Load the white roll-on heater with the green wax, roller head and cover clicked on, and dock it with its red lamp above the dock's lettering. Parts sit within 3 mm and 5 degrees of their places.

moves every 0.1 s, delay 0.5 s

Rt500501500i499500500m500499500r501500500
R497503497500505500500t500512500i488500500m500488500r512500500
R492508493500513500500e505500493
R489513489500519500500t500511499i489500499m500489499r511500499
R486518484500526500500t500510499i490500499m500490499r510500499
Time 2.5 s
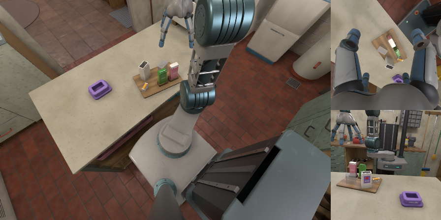C565 R516601390500600500425500434160t500407658i593500658m500593658r407500658e531545321

R481522482500532500500t500511500i489500500m500489500r511500500
R479525480500535500500t500513500i488500500m500488500r512500500
R480526480500535500500t500513500i488500500m500488500r512500500
R481528481500534500500t500512500i488500500m500488500r512500500
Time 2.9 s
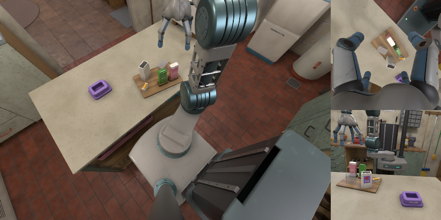C565 R513604388500600500415500447144t500419658i582500658m500582658r418500658e532545318

R482529483500531500500t500512500i488500500m500488500r512500500
R486529486499524500500t500512500i488500500m500488500r512500500
R491527490499516501500t500512500i488500500m500488500r512500500
R496521495500508501500t500512500i488500500m500488500r512500500
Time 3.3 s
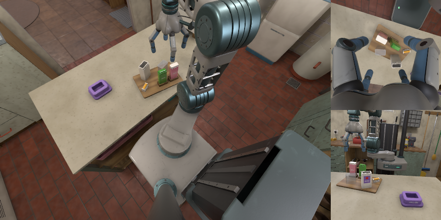C565 R505614380500600500400500494116t500434657i569500658m500569658r431500658e531545313

R499514499t500512500i488500500m500488500r512500500
R500507500t500512500i488500500m500488500r512500500
Rt500505500i488500500m500488500r512500500
R500500500500500500500t500504500i494500500m500494500r506500500
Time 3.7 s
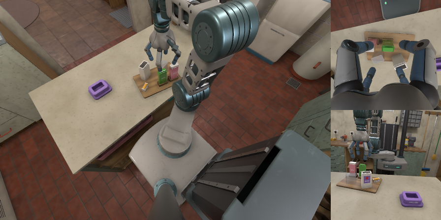C565 R499626374500600500405501530087t500449657i555500658m500555658r445500658e530545311

Ri495500500m500495500r505500500
Rt500507498i492500497m500492497r508500497
R500505500t500504499i493500498m500493498r506500498
R500515500t500499500i499500500m500499500r501500500
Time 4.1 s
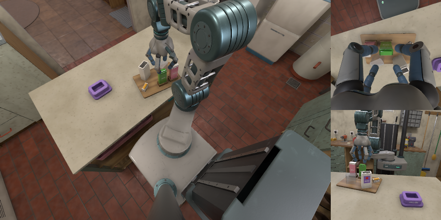C565 R499630374500600500405500532060t500462657i541500658m500541658r459500658e530545312

R499522500i503500501m500503501r497500501
R499523500
R500519500i502500501m500502501r498500501
R500514500
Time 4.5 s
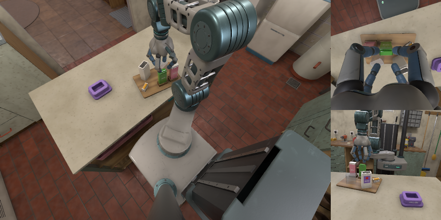C565 R499631374500600500405500532047t500467656i533500656m500533656r467500656e529545312

R500508500
hold
hold
hold
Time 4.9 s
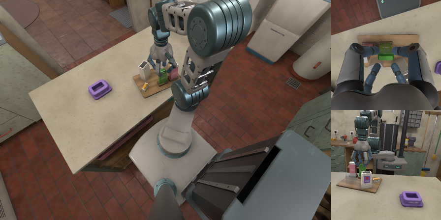C565 R498640374500600500405500532053t500464657i535500657m500535657r464500657e528545315

Rt500504501i495500500m500495500r505500500
hold
Rt500505500i495500500m500495500r505500500
Rt500506500i495500500m500495500r505500500
Rt500506500i495500500m500495500r505500500
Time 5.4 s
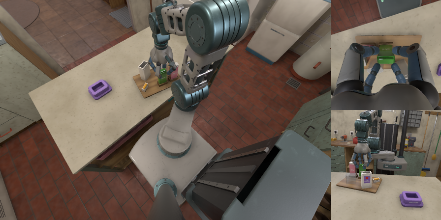C565 R498642374500600500405500532053t500464657i536500658m500536658r464500658e527545316

Rt500505500i495500500m500495500r505500500
Rt500501500i499500500m500499500r501500500
Rt500506497i491500496m500491496r509500496
Rt500512495i482500492m500482492r518500492
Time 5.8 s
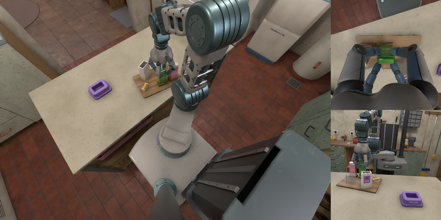C565 R498642374500600500405500532042t500469658i531500658m500531658r469500658e527545316

Rt500516492i476500488m500476488r524500488
Rt500514493i478500489m500478489
hold
R500500500t500513494i479500490r522500490
hold
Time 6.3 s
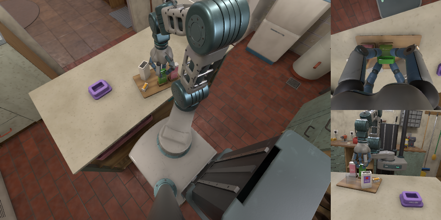C565 R498642374500600500405500532035t500474657i527500657m500527657r472500657e527545316

hold
R500484500e507500495
R498467501500499500500
R491457504500494500500
R481456509500489500500
R474460513499485500500
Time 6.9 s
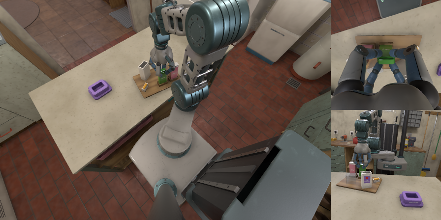C565 R498642374500600500405500532033t500474656i526500657m500526657r473500657e527545316

R471466514499482501500
R469472515500481501500
R469477515500481501500
R471482514500482500500
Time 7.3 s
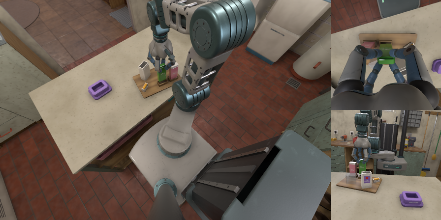C565 R496629375500600500404500527033t500474656i526500657m500526657r473500657e528545314

R474486513500484500500
R479493510500487501500
R485500508501491501500
R492506504501495501500
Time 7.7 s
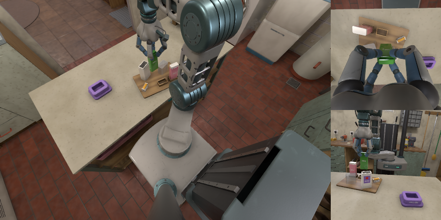C565 R484615381499600500400499501033t500474656i526500657m500526657r473500657e522544321

R497509501
R500507500500500500500
hold
hold
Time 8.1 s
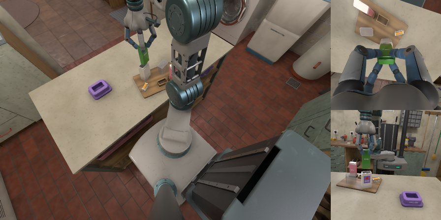C565 R474611387499600499402499480033t500474656i526500657m500526657r473500657e516545328

hold
hold
R500501500
R500503499500501500500
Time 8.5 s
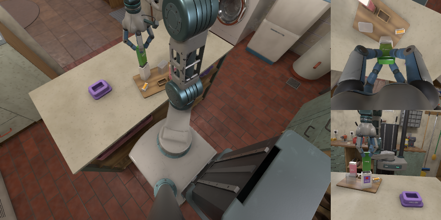C565 R473614387498600500403498477033t500474656i526500657m500526657r473500657e515545328

R500505499
R500505499
R500505500
R500505500
R500506500
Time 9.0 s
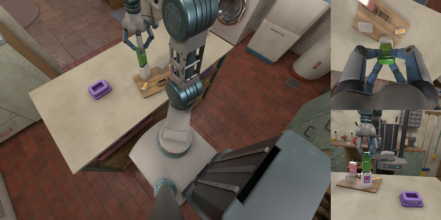C565 R473614387498600500403498478033t500474656i526500657m500526657r473500657e515545328

R500506500
R500504500
hold
hold
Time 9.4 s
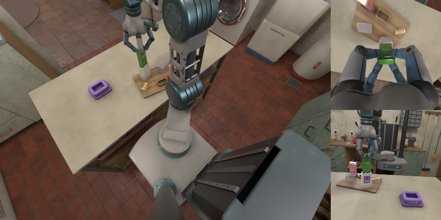C565 R473616387498600500402498478033t500474656i526500657m500526657r473500657e515545328

hold
R500516500
R500532500500500499500
R500539500
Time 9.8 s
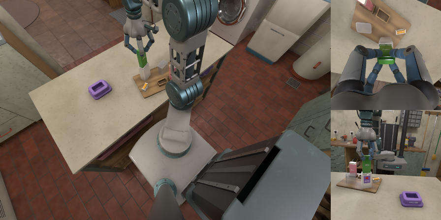C565 R473618387498600500402498478033t500474656i526500657m500526657r473500657e515545329

R500535500t500512495m499478489r522500489
R500526499
R500517499
R500508500
hold
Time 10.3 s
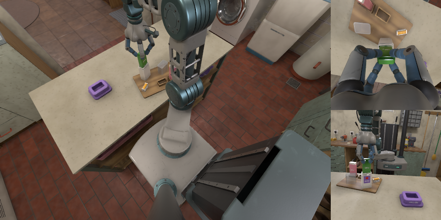C565 R473627387499600499402499478033t500474656i526500657m500526657r473500657e514545331

R500500500
hold
hold
Rt500506498i489500496m499489496r511500496
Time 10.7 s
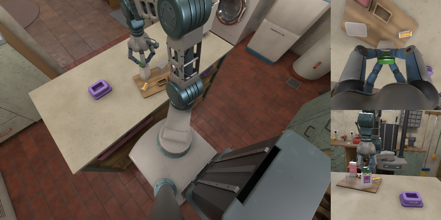C565 R473637387499600500402499478033t500474656i526500657m500526657r473500657e512546333

Rt500501500i501500500m500500499r501500500
Rt500498500i502500500m500502500r498500500
Rt500496500i504500500m500504500r496500500
Rt500492500i507500500m500507500r493500500
Rt500491500i508500500m500508500r492500500
Rt500494500i506500500r495500500
Rt500498500i503500500m500503500r498500500
hold
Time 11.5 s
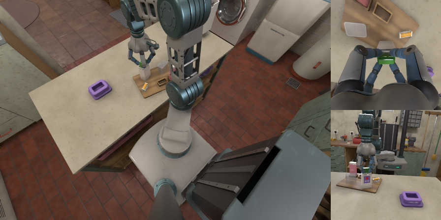C565 R473637387499600500402499478038t500472657i529500657m500529657r470500657e512546333

hold
R500487498500498500500t500497500i503500500m500503500r497500500
R500474495500495500500
R500473486500487500500
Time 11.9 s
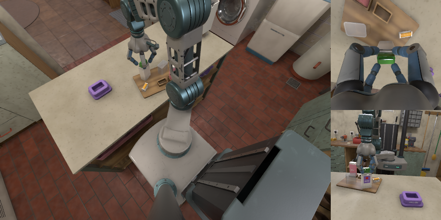C565 R472638387499600500402499478054t500464657i536500657m500536657r464500657e512546333

R500481477500478500500
R501495470500472500500
R501508467500469499500
R501522468500470499500
R501532471500472500500
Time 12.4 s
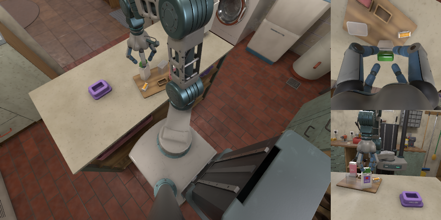C565 R472631386499600500404499473058t500461657i539500657m500539657r462500657e515545329

R501537478500479500500
R500537485500486500500
R499533492499492500500
R500527497
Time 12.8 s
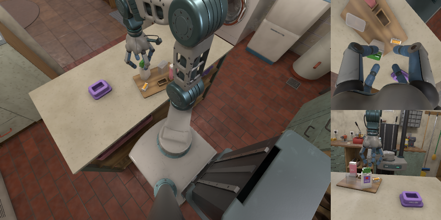C565 R472630373500600500423500436059t500461657i539500657m500539657r461500657e520544322

R501519500
R500513500
R500506500
hold
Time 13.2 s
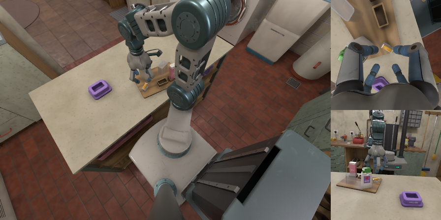C565 R472646364500600500444500417059t500461657i539500657m500539657r461500657e519545324

hold
hold
R500514499501500500500
R499526499
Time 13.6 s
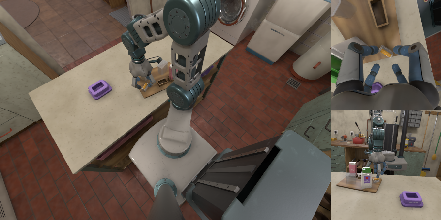C565 R472653364500600500445500417059t500461657i539500657m500539657r461500657e516545326

R499526500
R500518500
R501509500
R500503500
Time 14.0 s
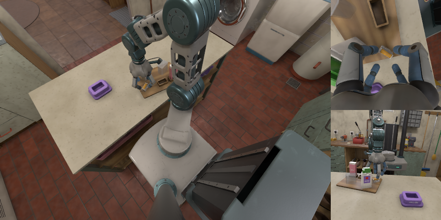C565 R472654364500600500445500417059t500461657i539500657m500539657r461500657e515545327

hold
hold
Rt500504500i496500500m500496500r505500500
hold
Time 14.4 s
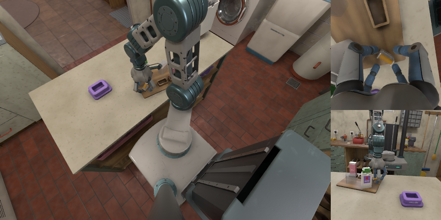C565 R472664364500600500445500417059t500461657i539500657m500539657r461500657e510546331

Ri496500500m500496500
Rt500504500i496500500m500496500r505500500
Ri496500500m500496500r505500500
Rt500504500i496500500m500496500
Rt500504500i496500500m500496500r505500500
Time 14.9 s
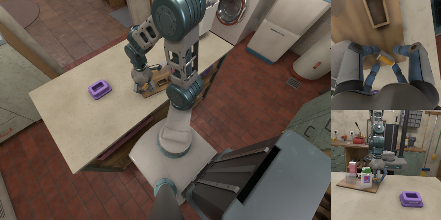C565 R472664364500600501445500417056t500463657i538500657m500538657r463500657e510546331

Rt500499500i496500500m500501500r505500500
Ri496500500
Ri496500500r505500500
Ri496500500r505500500
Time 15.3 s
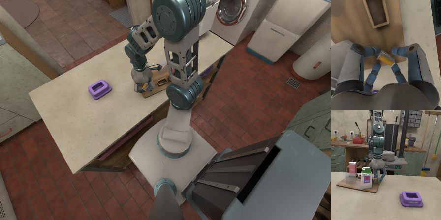C565 R472664364500600501445500417048t500467657i533500657m500534657r469500657e510546331

Ri496500500
Ri496500500r505500500
Ri496500500r505500500
Ri496500500r505500500
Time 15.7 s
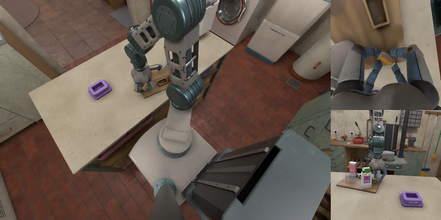C565 R472664364500600501445500417049t500467657i529500657m500534657r474500657e510546331

Ri501500500r505500500
Ri499500500m500499500r501500500
Rt500507498i489500495m500488496r511500494
Rt500515494i477500488m500477490r521500487
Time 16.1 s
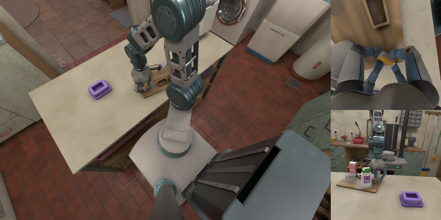C565 R472664364500600501445500417049t500466657i524500657m500534657r479500657e510546331

Rt500519492i471500483m500471486r528500482
Rr526500483
hold
Rr525500484
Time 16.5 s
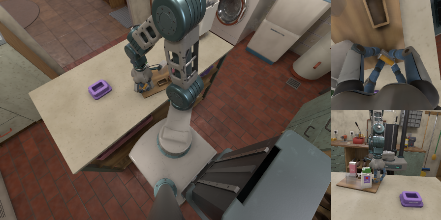C565 R472664364500600501445500417049t500466657i523500657m500534657r482500658e510546331

hold
Ri474500485
R500499500
R500486500
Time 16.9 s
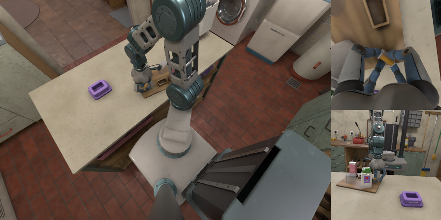C565 R472664364500600500445500417042t500469656i521500656m500531656r485500656e510546331

R500472500
R500459502
R499453505i479500488e523498486
R499451510499501499500
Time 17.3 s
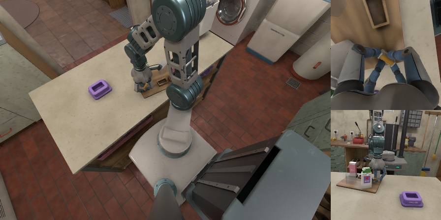C565 R472664364500600500445500417042t500469656i519500655m500531656r485500656e510546331

R500453516499502499500
R499457524499503499500
R498461530500504499500m499472486
R498470534500504500500
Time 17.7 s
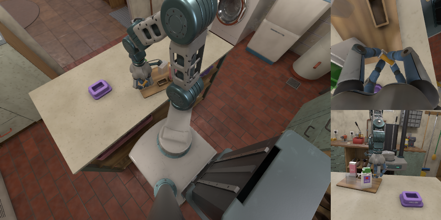C565 R472651365499600501445501417042t500470656i518500655m500531656r485500656e519545324

R498480535500504500500
R499493531500504499500
R499504523500503499500
R499510511i479500489m499472486r524500485
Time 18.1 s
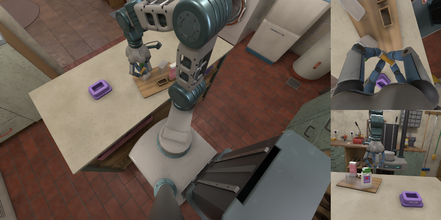C565 R472631372500600500442500419042t500470656i518500655m500531656r485500656e520545324

R500510503m498472486
R500506500m498472486
R500502500t500517492m498472486
Rm498472486
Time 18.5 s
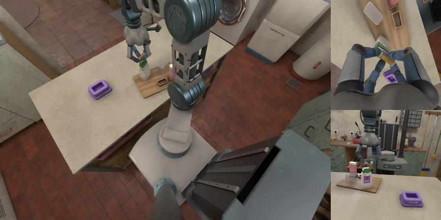C565 R472625385501600500437500422042t500470656i518500655m500531656r485500656e515546330

Rm498472486
Rm498472486
R500501500500499500500i480500489m498472485
R499503501500497500500m498472485
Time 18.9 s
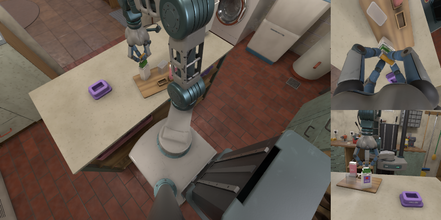C565 R472628387501600500437501423042t500470656i518500655m500531656r485500656e514546332

R499505501500497500500m498471485
R499506501500498500500m497471485
R500505500m497471485
R500505500m497471485
R500505500m497471485
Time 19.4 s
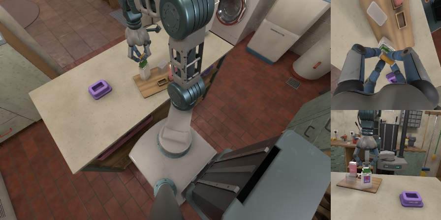C565 R472628387501600500438501422042t500470656i518500655m500531656r485500656e514546332

R500500500i481500490m497471485
Rm497471485
Rm497471485
Rm497471485
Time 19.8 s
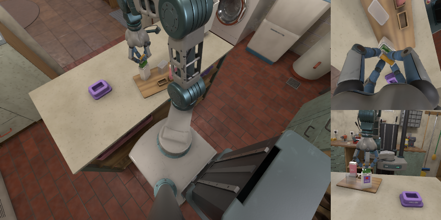C565 R471630388501600500440501420042t500470656i518500655m500531656r485500656e513546332

Rm497471485
Rm496471485
Ri481500491m496471485
R500501500m496471485
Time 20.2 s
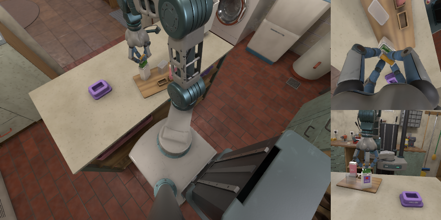C565 R471630388501600500440501420042t500470656i518500655m500531656r485500656e513546332

R500502500m496471485
R500503500m496471485
Ri482500491m496471485
Rm496471485
Rm496471485
R500501500m496471485
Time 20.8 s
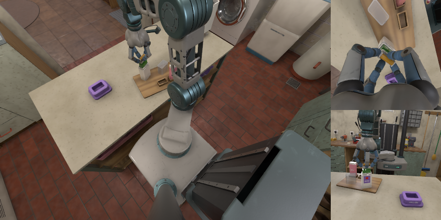C565 R471630388501600500440501420042t500470656i518500655m500531656r485500656e513546332

R500501501t499518492m496471485
R500501501m496471485
R501500499m496470485
Ri483501492m496470485
R500501500m496470484
R500502500m496470484r525501485
R500503500m496470484
Rm495470484
Rm495470484
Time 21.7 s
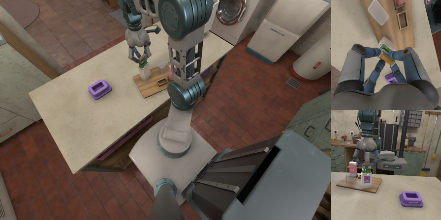C565 R472630388501600500440500420042t500470656i518500655m500531656r485500656e513546332

R499501500t499518492m495470484
R499501499t499518492m495470484
R499501499t499518492m495470484
R498500500i484501493m495470484
R498500501m495470484
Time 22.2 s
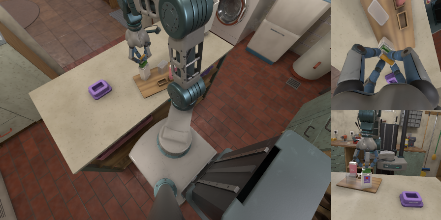C565 R472630388501600500440501420042t500470656i518500655m500531656r485500656e513546332

R499501501m495470484
R500502500i484501492m495470483
R500503500m495470483
Rm495470483
Rt499518491i485501493m495470483
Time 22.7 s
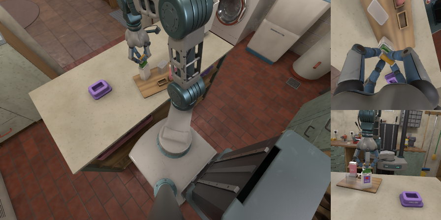C565 R471630388501600500440501420042t500470656i518500655m500531656r485500656e513546332

R499501502t499518491i485501493m495470483
R500501502t499518491i485501493m495470483
R500501501i485501493m495470483r525501484
R501499501m495470483
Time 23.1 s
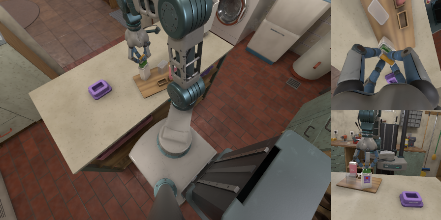C565 R471630388501600500440501420042t500470656i518500655m500531656r485500656e513546333

R502500501t499518492i485501494m495470484
R501501501t499518492m495470484
R500502500m495470483
R500503501i485501493m495470483
R500503500i486501493m494470483
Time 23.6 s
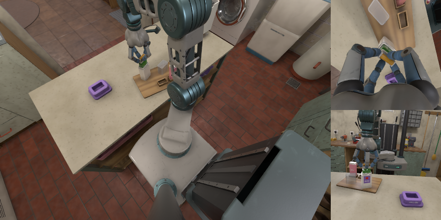C565 R471630388501600500440500420042t500470656i518500655m500531656r485500656e513546333

Rm494470483r524501485
R501501499t499518492i486501494m494470483
Rt499518491i486501494m494470483r524501485
R501501499t499518491i486501494m494469483r525501484
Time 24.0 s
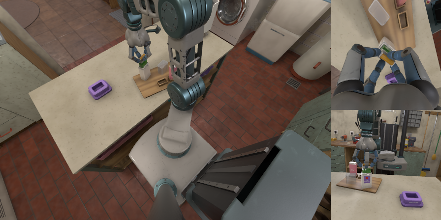C565 R472630388501600500440500420042t500470656i518500655m500531656r485500656e513546333

R501500498t499518491i486501494m494469483
R501500498t499518492i486501494m494469483r525501485
R500501499t499518492i486501494m494469483r524501485
R500502500t499518492i486501494m494469483r525501485
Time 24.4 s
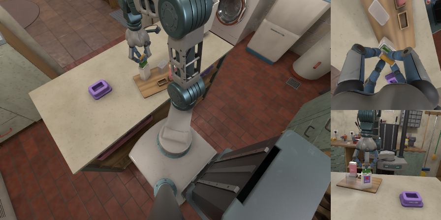C565 R472630388501600500440500420042t500470656i518500655m500531656r485500656e513546332

R500503500t499518492m494469483
R500503500t499518492m494469483r525501485
R499504500t499518492i486501494m494469483r524501485
Rt499518492i486501494m494469483r524501485
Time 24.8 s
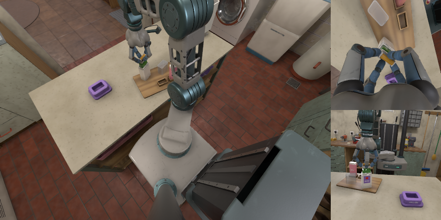C565 R472630387501600500440501420042t500470656i518500655m500531656r485500656e514546332

R500503500i486501494m494469482r524501485
Ri486501494m494469482r524501485
R500504500t499518492i486501494m494469483r523501486
Rt499518492i486501494m494470483r523501486
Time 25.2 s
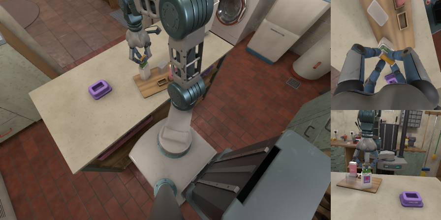C565 R472631387501600500440501420042t500470656i518500656m500531656r486500656e513546332

R500505500501500500500t499518492i487501494m494470483r523501486
Rt499518492m494469483r524501486
R500505500t499518492m494469483r523501486
Rt499518492i487501495m494469483r523501486
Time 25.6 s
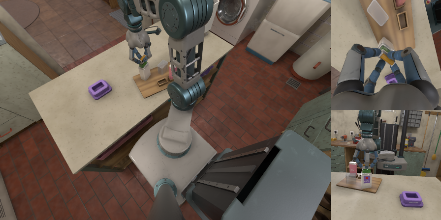C565 R472631387501600500440501420042t500470656i518500656m500530656r485500656e513546332

Rt499518492i487501495m494470483r523501486
R500505500500500499500t499518492i487501495m494470483
R500500501500500500500t499518492i487501495m494469483r524501486
Rt499518492i487501495m494470483r523501486
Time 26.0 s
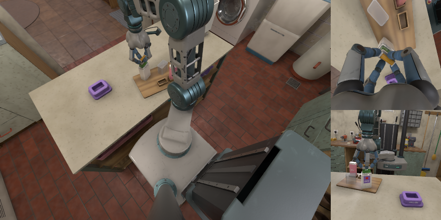C565 R472632388501600501440501420042t500470656i518500655m500530656r485500656e514546332

Rt499518492i487501495m494469483r526501484
R500501500t499518491i487501494m494469482r525501484
Rt499518491i487501494m494469482
R500502500t499518491i487501494m494469482r523501485
R500504500t499518491m494469482r523501486
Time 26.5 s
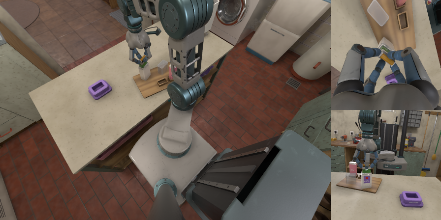C565 R472631387501600501440501420042t500470656i518500656m500531656r486500656e514546332

R500506500t499518492i488501495m494469483
R500508500t499518492i488501495m494470483r521501488
R500509500t499518492i488501495m494470483r521501488
R500510500t499518492i488501495m494470483r522501487
R500500500t500516494i476500486m500473488r525500484
hold
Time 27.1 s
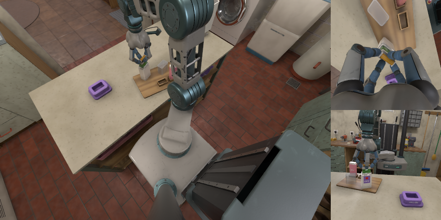C565 R472632388501600501440501420042t500470655i518500655m500530656r485500656e513546332

hold
hold
hold
hold
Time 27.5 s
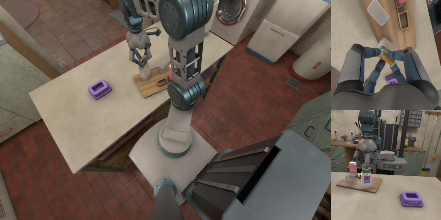C565 R472632388501600501440501420042t500470655i518500655m500530656r485500656e513546332

Rt500509496i486500493m500484493r514500492
Rt500501500i499500500m500498500r501500500
Rt500498500i502500500m500502500r498500500
Rt500496500i504500500m500504500r496500500
Rt500491500i515500501m500509500r486500500
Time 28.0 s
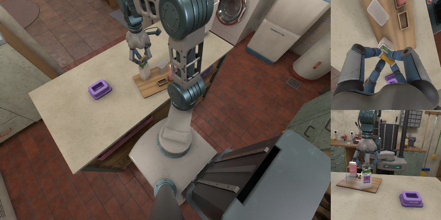C565 R472632388501600501440501420044t500468656i519500655m500532657r484500656e514546332

Rt500489501i521500502m500510500r476500500
Rt500495501i519500502m500505500r480500501
Rt500501501i509500501m500500501r488500501
Rm500498500
Rr499500500
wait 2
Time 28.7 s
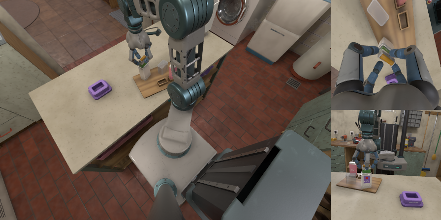C565 R472632387501600501440501420063t500459657i534500657m500540657r468500657e514546332

Rt500505500i496500500m500495500r504500500
hold
Rt500505500i496500500r504500500
Rt500505500i496500500m500496500r504500500
Rt500505500i496500500m500496500r504500500
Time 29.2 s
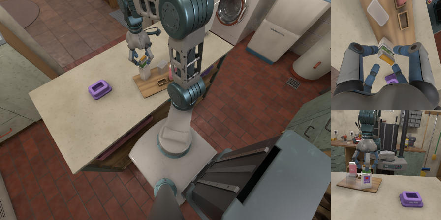C565 R472632387501600501440501420059t500461657i539500657m500539657r461500657e514546332

Rt500505500i496500500m500496500r504500500
Rt500499500i496500500m500501500r504500500
Ri496500501r504500501
Ri496500500r504500500
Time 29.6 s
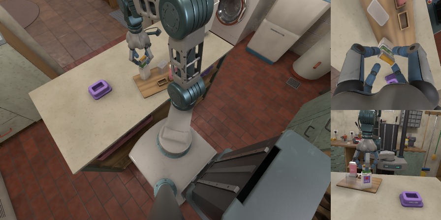C565 R472632387501600501440501420048t500467657i535500657m500534657r465500657e514546332

Ri496500500r504500500
Rt500501500i495500500r505500500
Ri495500500r505500500
Ri495500500r505500500
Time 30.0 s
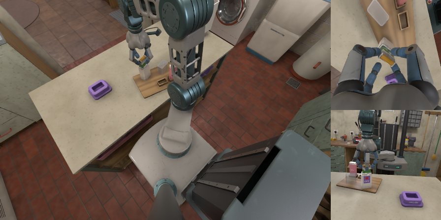C565 R472632387501600501440501420047t500468658i530500657m500534658r470500657e514546332

Ri495500500r505500500
Ri495500500r505500500
Ri499500500r505500500
Ri501500500r505500500
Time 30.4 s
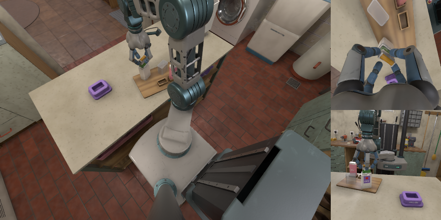C565 R472632387501600501440501420048t500468658i525500657m500534657r475500657e514546332

Rr505500500
Rt500506498i490500496m500492497r507500496
Rt500512496i482500492m500484494r514500492
Rt500515494i476500488m500478491r520500488
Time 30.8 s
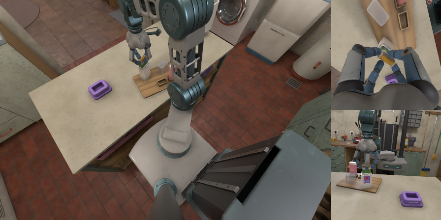C565 R472632387501600501440501420048t500468658i521500658m500534657r480500658e513546332

Ri478500489
Rr519500489
hold
hold
R500501500
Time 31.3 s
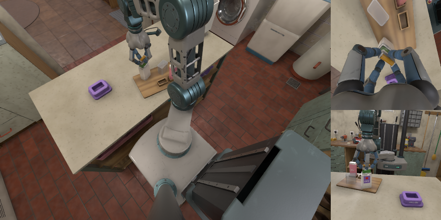C565 R472632387501600501440501420043t500470657i521500657m500532657r484500657e513546332

R500503500
R500505500
R500507500t500515493i476500487m499477490r521500487
R500509500t500517492i474500484m499474488r524500485
R500511500t500519491i471500482m499472486r526500483
R500512500
R500500501m500472487
R500499500
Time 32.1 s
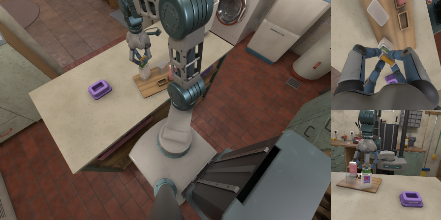C565 R472633388501600501440502420042t500470657i520500657m500532656r484500657e513546332

hold
hold
hold
hold
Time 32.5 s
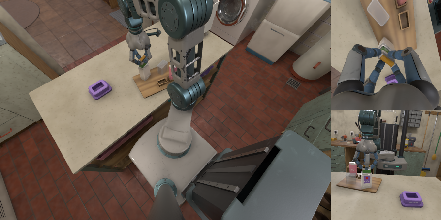C565 R472634388501600501440502420042t500471656i520500656m500532656r484500656e513546333

Rt500516493i473500485m500474488r524500485
Rt500508497i487500494m500488495r511500494
Rt500499500i501500500m500501500r499500500
Rt500498500i503500500m500503500r497500500
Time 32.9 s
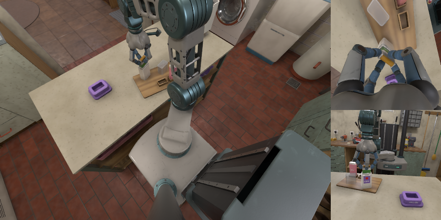C565 R472633388501600501440501420042t500471656i521500657m500532656r483500656e513546332

Rt500496500i504500500m500504500r496500500
Rt500490500i517500500m500510500r481500500
Rt500488501i517500500r479500500
Rt500494501i513500500m500504501r484500500
Rt500501501i505500500m500498501
Rt500503500
Rt500502500
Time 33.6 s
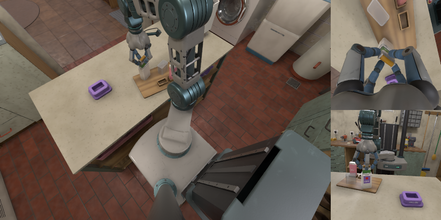C565 R472633388501600501440501420052t500465656i526500657m500537657r477500657e513546332

hold
hold
R502486500500501500500t500493500i507500500m500507500r493500500
R505473501500504500500
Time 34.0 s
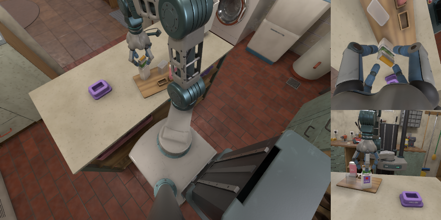C565 R472633388501600501440501420060t500461657i539500657m500540658r461500657e513546332

R516470505500514500500
R527476510499523500500
R535487513499529501500
R538500514500531501500
R537513514500531500500
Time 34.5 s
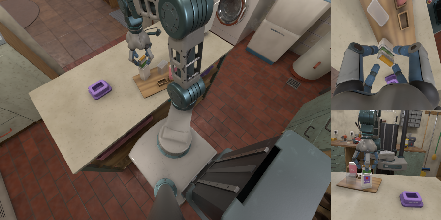C565 R473629388501600501439501421065t500458657i542500657m500542658r458500657e515546330

R535524513499530500500
R527532510499524500500
R519535507500516500500
R510532503501508499500
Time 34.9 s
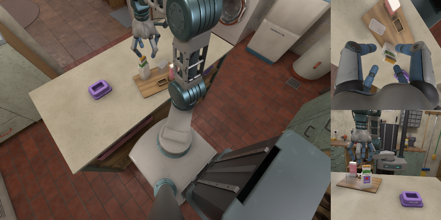C565 R484621392500600501416500446073t500454657i546500657m500546658r454500657e519545329

R505527501501503499500
R502520500500501500500
R500513500
R500506500
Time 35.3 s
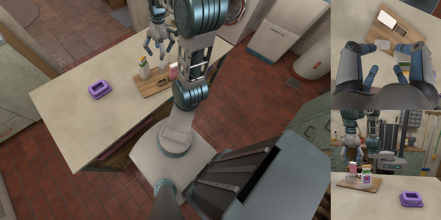C565 R497632396500600499402499482073t500454657i546500657m500546658r454500657e521546332

hold
hold
R499514501501500500500
R499527501
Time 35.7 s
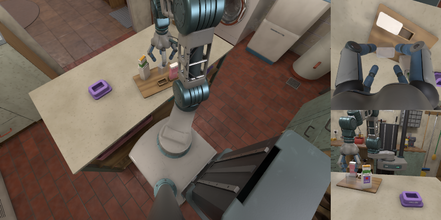C565 R500643397500600499401500488073t500454657i546500657m500546658r454500657e521547335

R500528500
R500519500
R500510500
hold
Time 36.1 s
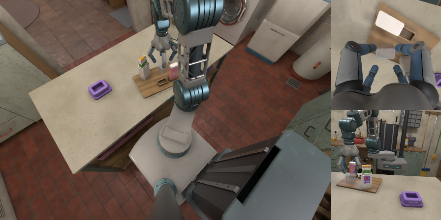C565 R499644397500600500401500488073t500454657i546500657m500546658r454500657e520547336

hold
hold
Rt500505500i495500500m500494499r504500500
hold
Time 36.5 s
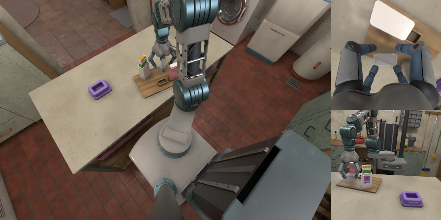C565 R499654397500600500401500488073t500454657i546500657m500546658r454500657e519548341

Rt500505500m500495500
Rt500505500i496500500m500496500r504500500
Rt500505500i496500500m500496500r504500500
Rt500505500i496500500m500496500
Rt500499500i496500500m500501500r504500500
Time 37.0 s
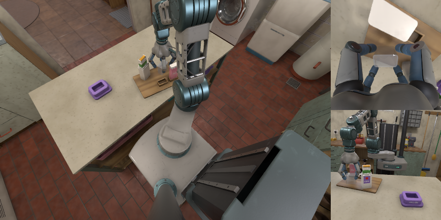C565 R499654397500600500401500488068t500456657i544500657m500544657r456500657e519548341

Rt500504499i495500499m500494499r505500499
Rt500512496i483500494m500482494r517500495
Rt500520493i473500489m500471489r527500490
Rt500520492i470500487m500469487r530500487
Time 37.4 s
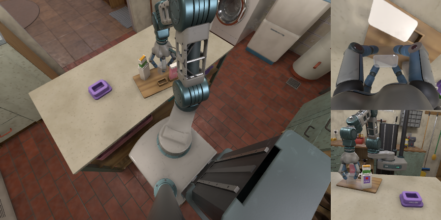C565 R499654397500600500401500488059t500462658i538500658m500539657r461500657e519548341

Ri471500488m500470487
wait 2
R500483500
R500466499
R497453498
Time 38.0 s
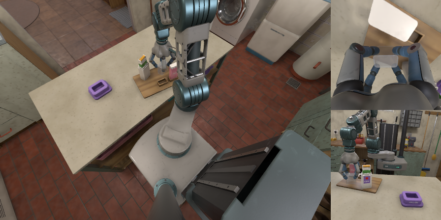C565 R499654397500600500401500488054t500464657i536500657m500537657r462500657e519548341

R492449497
R486448495499499500500
R480450492499498500500e500497488
R473454490500497500500e497498491
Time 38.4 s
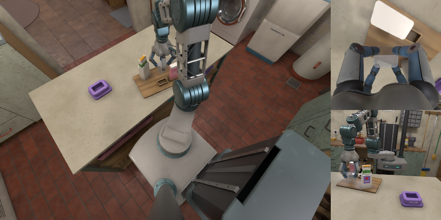C565 R499648397500600501401500488054t500465657i536500657m500537657r462500657e520547337

R467459487500497500500
R461467485499496500500
R461475485499496500500
R466487487499497500500
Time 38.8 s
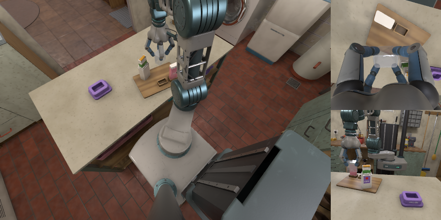C565 R494626395500600501401500486054t500465657i536500657m500537657r462500657e521545329

R474498489500498500500
R485506494
R495509498
R500507500
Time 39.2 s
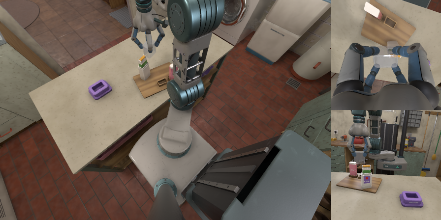C565 R479612390500600501402500482054t500465656i536500657m500537657r462500657e516545327

hold
hold
hold
R500511501499500500500
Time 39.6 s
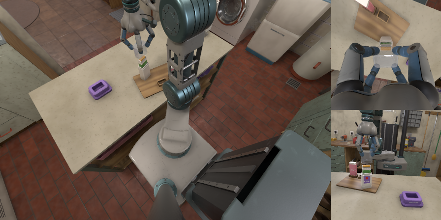C565 R472613387500600501402500480054t500465656i536500657m500537657r462500657e514545327

R500522501
R500526501
R500523500
R500518499
R500512500
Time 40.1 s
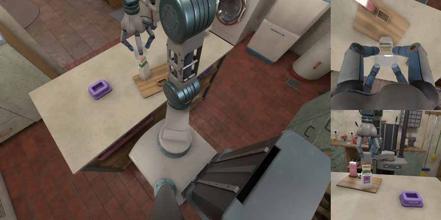C565 R472614387500600501402500480054t500465656i536500657m500537657r462500657e513545328

R500506500
hold
hold
hold
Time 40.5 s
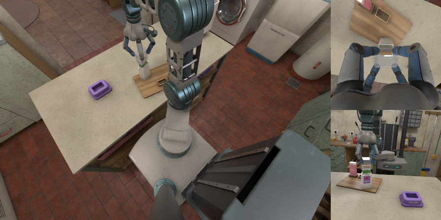C565 R472624387500600500402500480054t500465656i536500657m500537657r462500657e513545329

R500501499500501500500t500518494i472501488m499470487r530501487
R500503499501502500500i472501488m499470487r530501487
R500504499i472501488m499470487r530501487
R500505500i472501488m499470487r530501487
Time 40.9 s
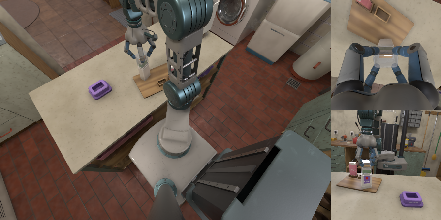C565 R472627387500600500402500480054t500465656i536500657m500537657r462500657e513545330

R500505500i472501488m499470487r530501487
R500504500i472501488m499470487r530501487
R500504500i472501488m499470487r530501487
R501504500i472501488m499470487r530501487
Ri472501488m499470487r530501487
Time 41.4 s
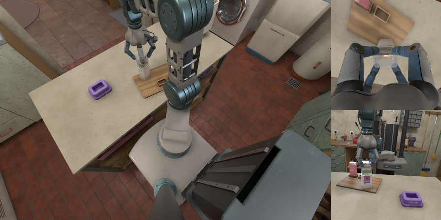C565 R472628387500600501402500482054t500464657i536500657m500537657r462500657e513545329

R500501500i472501488m499470487r530501487
R500501500i472501488m499470487r530501487
Ri472501488m498470487r530501487
Ri472501488m498470487r530501487
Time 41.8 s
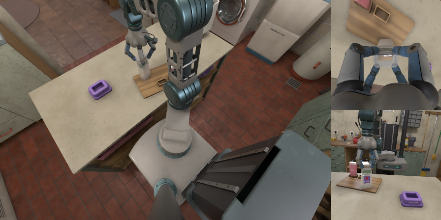C565 R472630387500600501402500482054t500464657i536500657m500537657r462500657e512545330

Ri472501488m498470487r530501487
Ri472501488m498470487r530501487
R500501500i472501488m498470487r530501487
R500502500i472501488m498470487r530501487
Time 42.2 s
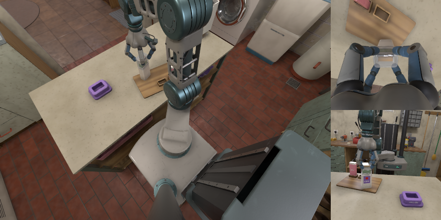C565 R472631387500600501402500482054t500464657i536500657m500537657r462500657e512545330

R500504500i472501488m498470487r530501487
R500507500i472501488m498470487r530501487
R500509500i472501488m498470487r530501487
R500500501t500517494i472501488m498470487r530501487
R500499500t500519493r529500488
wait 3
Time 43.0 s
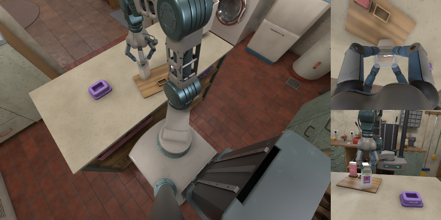C565 R472631387499600501402500482053t500464657i536500657m500537657r462500657e512545330

hold
Rt500517493i474500489m500473489r526500489
R500500499t500508497i488500496m500488496r512500496
Rt500499500i501500500m500501500r499500500
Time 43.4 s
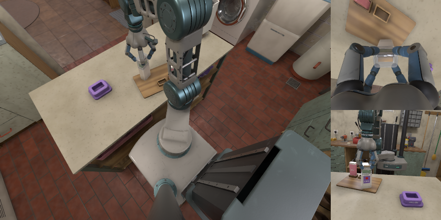C565 R472631387500600501402500482054t500464657i536500657m500537657r462500657e512545330

Rt500497500i503500500m500503500r498500500
Rt500496500i504500500m500504500r496500500
Rt500492500i508500500m500507500r493500500
Rt500491500r492500500
Rt500495500r496500500
Rr499500500
hold
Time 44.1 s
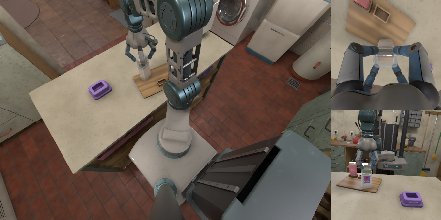C565 R472631387500600501402500482060t500461657i539500657m500540657r459500657e512545330

hold
R500513501500499499500i499500500m500498500r502500500
R500526501499498499500t500505499i491500498m500491498r509500498
R500532501t500502500i496500499m500495499r505500499
R501530501t500508499i488500498m500488498r512500498
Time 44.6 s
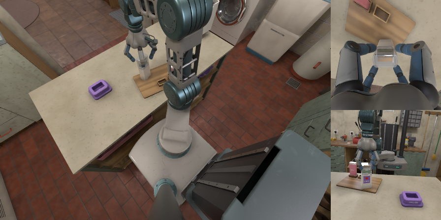C565 R472631387500600501402500482073t500454657i546500657m500546657r453500657e512545330

R501523500t500498501i504500501m500505501r496500501
R500516500i505500502
R501508500i508500502m500509502r492500502
Ri504500501m500504501r496500501
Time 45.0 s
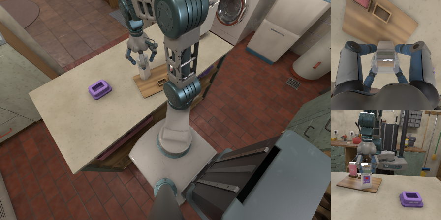C565 R472640387501600500402501480065t500457656i541500656m500540656r459500656e510546333

R500500499
hold
hold
Rt500505500i495500500m500494500r505500500
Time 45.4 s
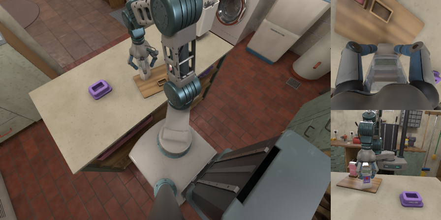C565 R472647387501600500402501480070t500455657i544500657m500544657r456500657e508547336

hold
Ri495500500r505500500
Rt500504500i495500500m500494500r505500500
Rt500504500i495500500m500494500r505500500
Rt500504500i495500500m500494500r505500500
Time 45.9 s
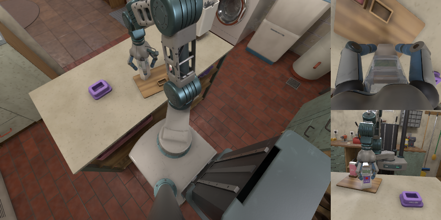C565 R472647387501600500402501480072t500455657i546500658m500546658r455500658e508547336

Rt500499500i495500500m500500499r500500499
Rt500507498i489500497m500488496r511500497
Rt500515495i478500492m500476491r523500492
Rt500521492i470500486m500467486r532500487
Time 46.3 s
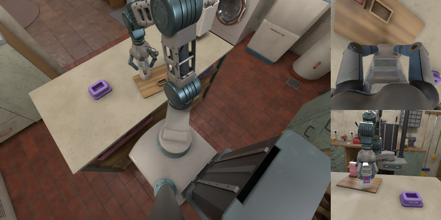C565 R472647387501600500402501480059t500461657i540500658m500539658r460500658e508547336

Ri470500486
hold
Rt500518493
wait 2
R495490499500501500500
R488481496
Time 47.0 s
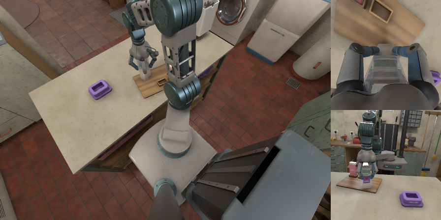C565 R472647387500600500402500480053t500464656i536500657m500536657r463500657e508547336

R473479490500503500500
R460483485500505500500
R452487483500505500500
R451488482500505500500
R452490482500506500500
R452491482500506500500
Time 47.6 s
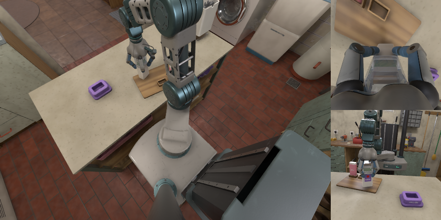C565 R467642385500600500402500482053t500464656i536500657m500536657r463500657e507546334

R452492482500506500500
R451492482500505501500
R451492482500505501500
R452493482500506501500
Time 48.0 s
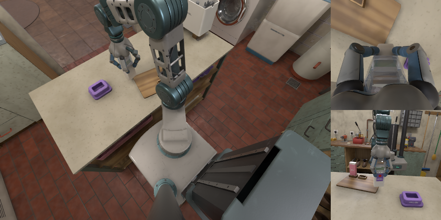C565 R446637378501600500400501491053t500464656i536500657m500536657r463500657e497546333

R455494483500506500500
R459496484500504500500
R467500488500503501500
R477505491500503501500
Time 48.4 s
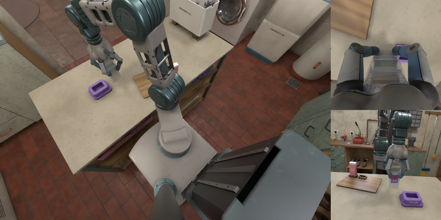C565 R426634371501600500400501499053t500464656i536500657m500536657r463500657e483548333

R489508496
R496509499
R500505500
hold
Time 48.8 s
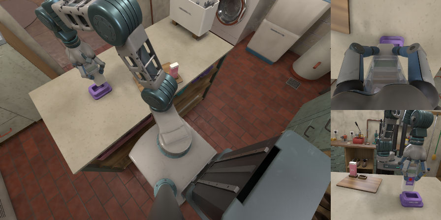C565 R408633365501600500400501506053t500464656i536500657m500536657r463500657e470551333

hold
hold
Rm499469486r531500486
R500500500m499469486
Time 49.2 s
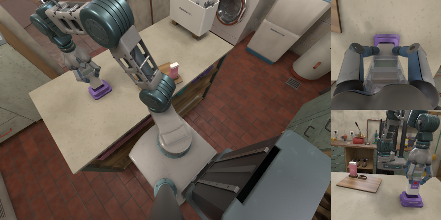C565 R405636364500600500400500508053t500464656i536500657m500536657r463500657e467552333

R499502499500499500500m499469486
R498504499m499469486
R497504499m499469486
R499504499m499469486
R500505500m498469486
R501505500m498469486
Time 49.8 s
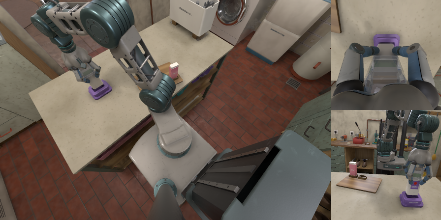C565 R405636364500600500400500508053t500464656i536500657m500536657r463500657e467552333

R500505500m498469486
R500505500m498469486
R500505500m498469486
R501504500m498469486
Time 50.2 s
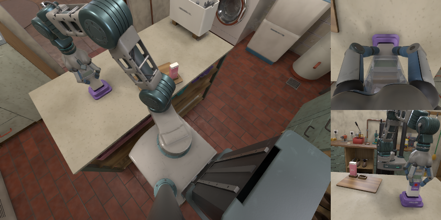C565 R404639364500600500400500507053t500464656i536500657m500536657r463500657e466552333

R500504500i471501487m498469486r531501486
R500504500m498469486r531501486
R500505500m498469486r531501486
R500505499m498469486r531501486
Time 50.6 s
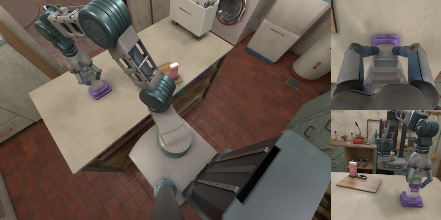C565 R404641364500600500400500507053t500464656i536500657m500536657r463500657e465553334

R500505499m498469486r531501486
R500505500m498469486r531501486
R501504500m498469486r531501486
R501504500m498469486r531501486
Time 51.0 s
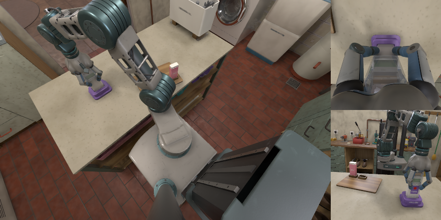C565 R404644364500600500400500507053t500464656i536500657m500536657r463500657e465553334

R500503500m498469486r531501486
Rm498469486r531501486
Ri471501486m498469486r531501486
R500499500i471501486m498469486r531501486
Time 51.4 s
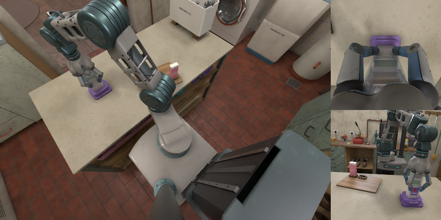C565 R404646364500600500400500507053t500464656i536500657m500536657r463500657e464554334

Ri471501486m498469486r531501486
Rm498469486r531501486
Ri471501487m498469486r531501486
Ri471501487m498469486r531501486
Ri471501487m498469486r531501486
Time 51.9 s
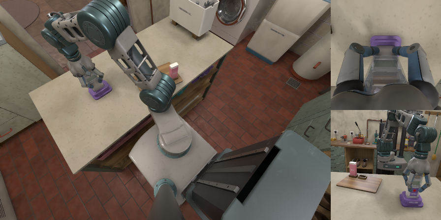C565 R404647364500600500400500507053t500464656i536500657m500536657r463500657e464554335

R500500500t500516494i474501488m498472488r528501488
Rt500507498i488500496m499487496r513500496
Rt500499500i501500500m500501500r499500500
Rt500498500i502500500m500503500r497500500
Rt500496500i504500500m500504500r496500500
Rt500492500i508500500m500508500r493500500
Rt500491501i508500500
Rt500495501i505500500m500505500
hold
Rt500501500
hold
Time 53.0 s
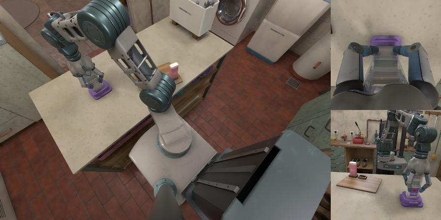C565 R404647364500600500400500507061t500460657i539500657m500540658r459500657e464554334

hold
R500484500
R500468500
R500457500
R500455500
R500458500
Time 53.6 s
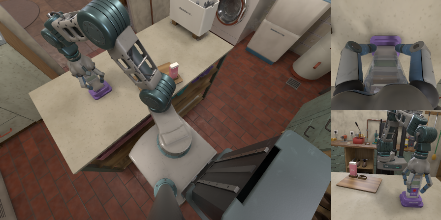C565 R404647364500600500400500507073t500454657i545500657m500546658r454500657e464554334

R500464500
R500474500
R500483500
R500492500
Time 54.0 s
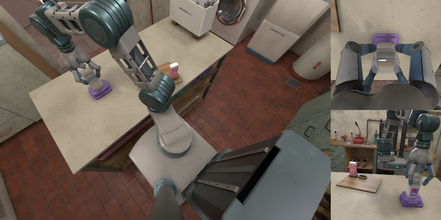C565 R404631364500600500400500507073t500454657i545500657m500546658r454500657e468551332

hold
R500500499
hold
hold
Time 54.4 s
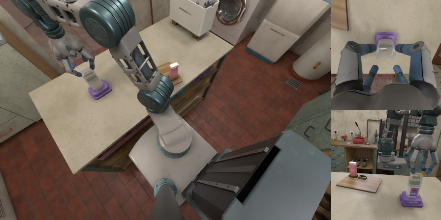C565 R404619364500600500400500507073t500454657i545500657m500546658r454500657e468550331

hold
hold
hold
hold
hold
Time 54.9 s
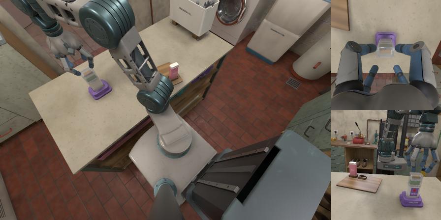C565 R404618364500600500400500507073t500454657i545500657m500546658r454500657e468550331

hold
hold
hold
hold
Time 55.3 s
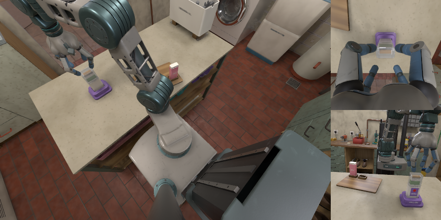C565 R404618364500600500400500507073t500454657i545500657m500546658r454500657e468550331

hold
hold
hold
hold
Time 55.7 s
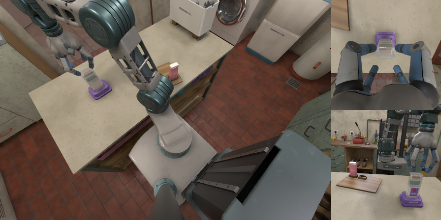C565 R404618364500600500400500507073t500454657i545500657m500546658r454500657e468550331

done
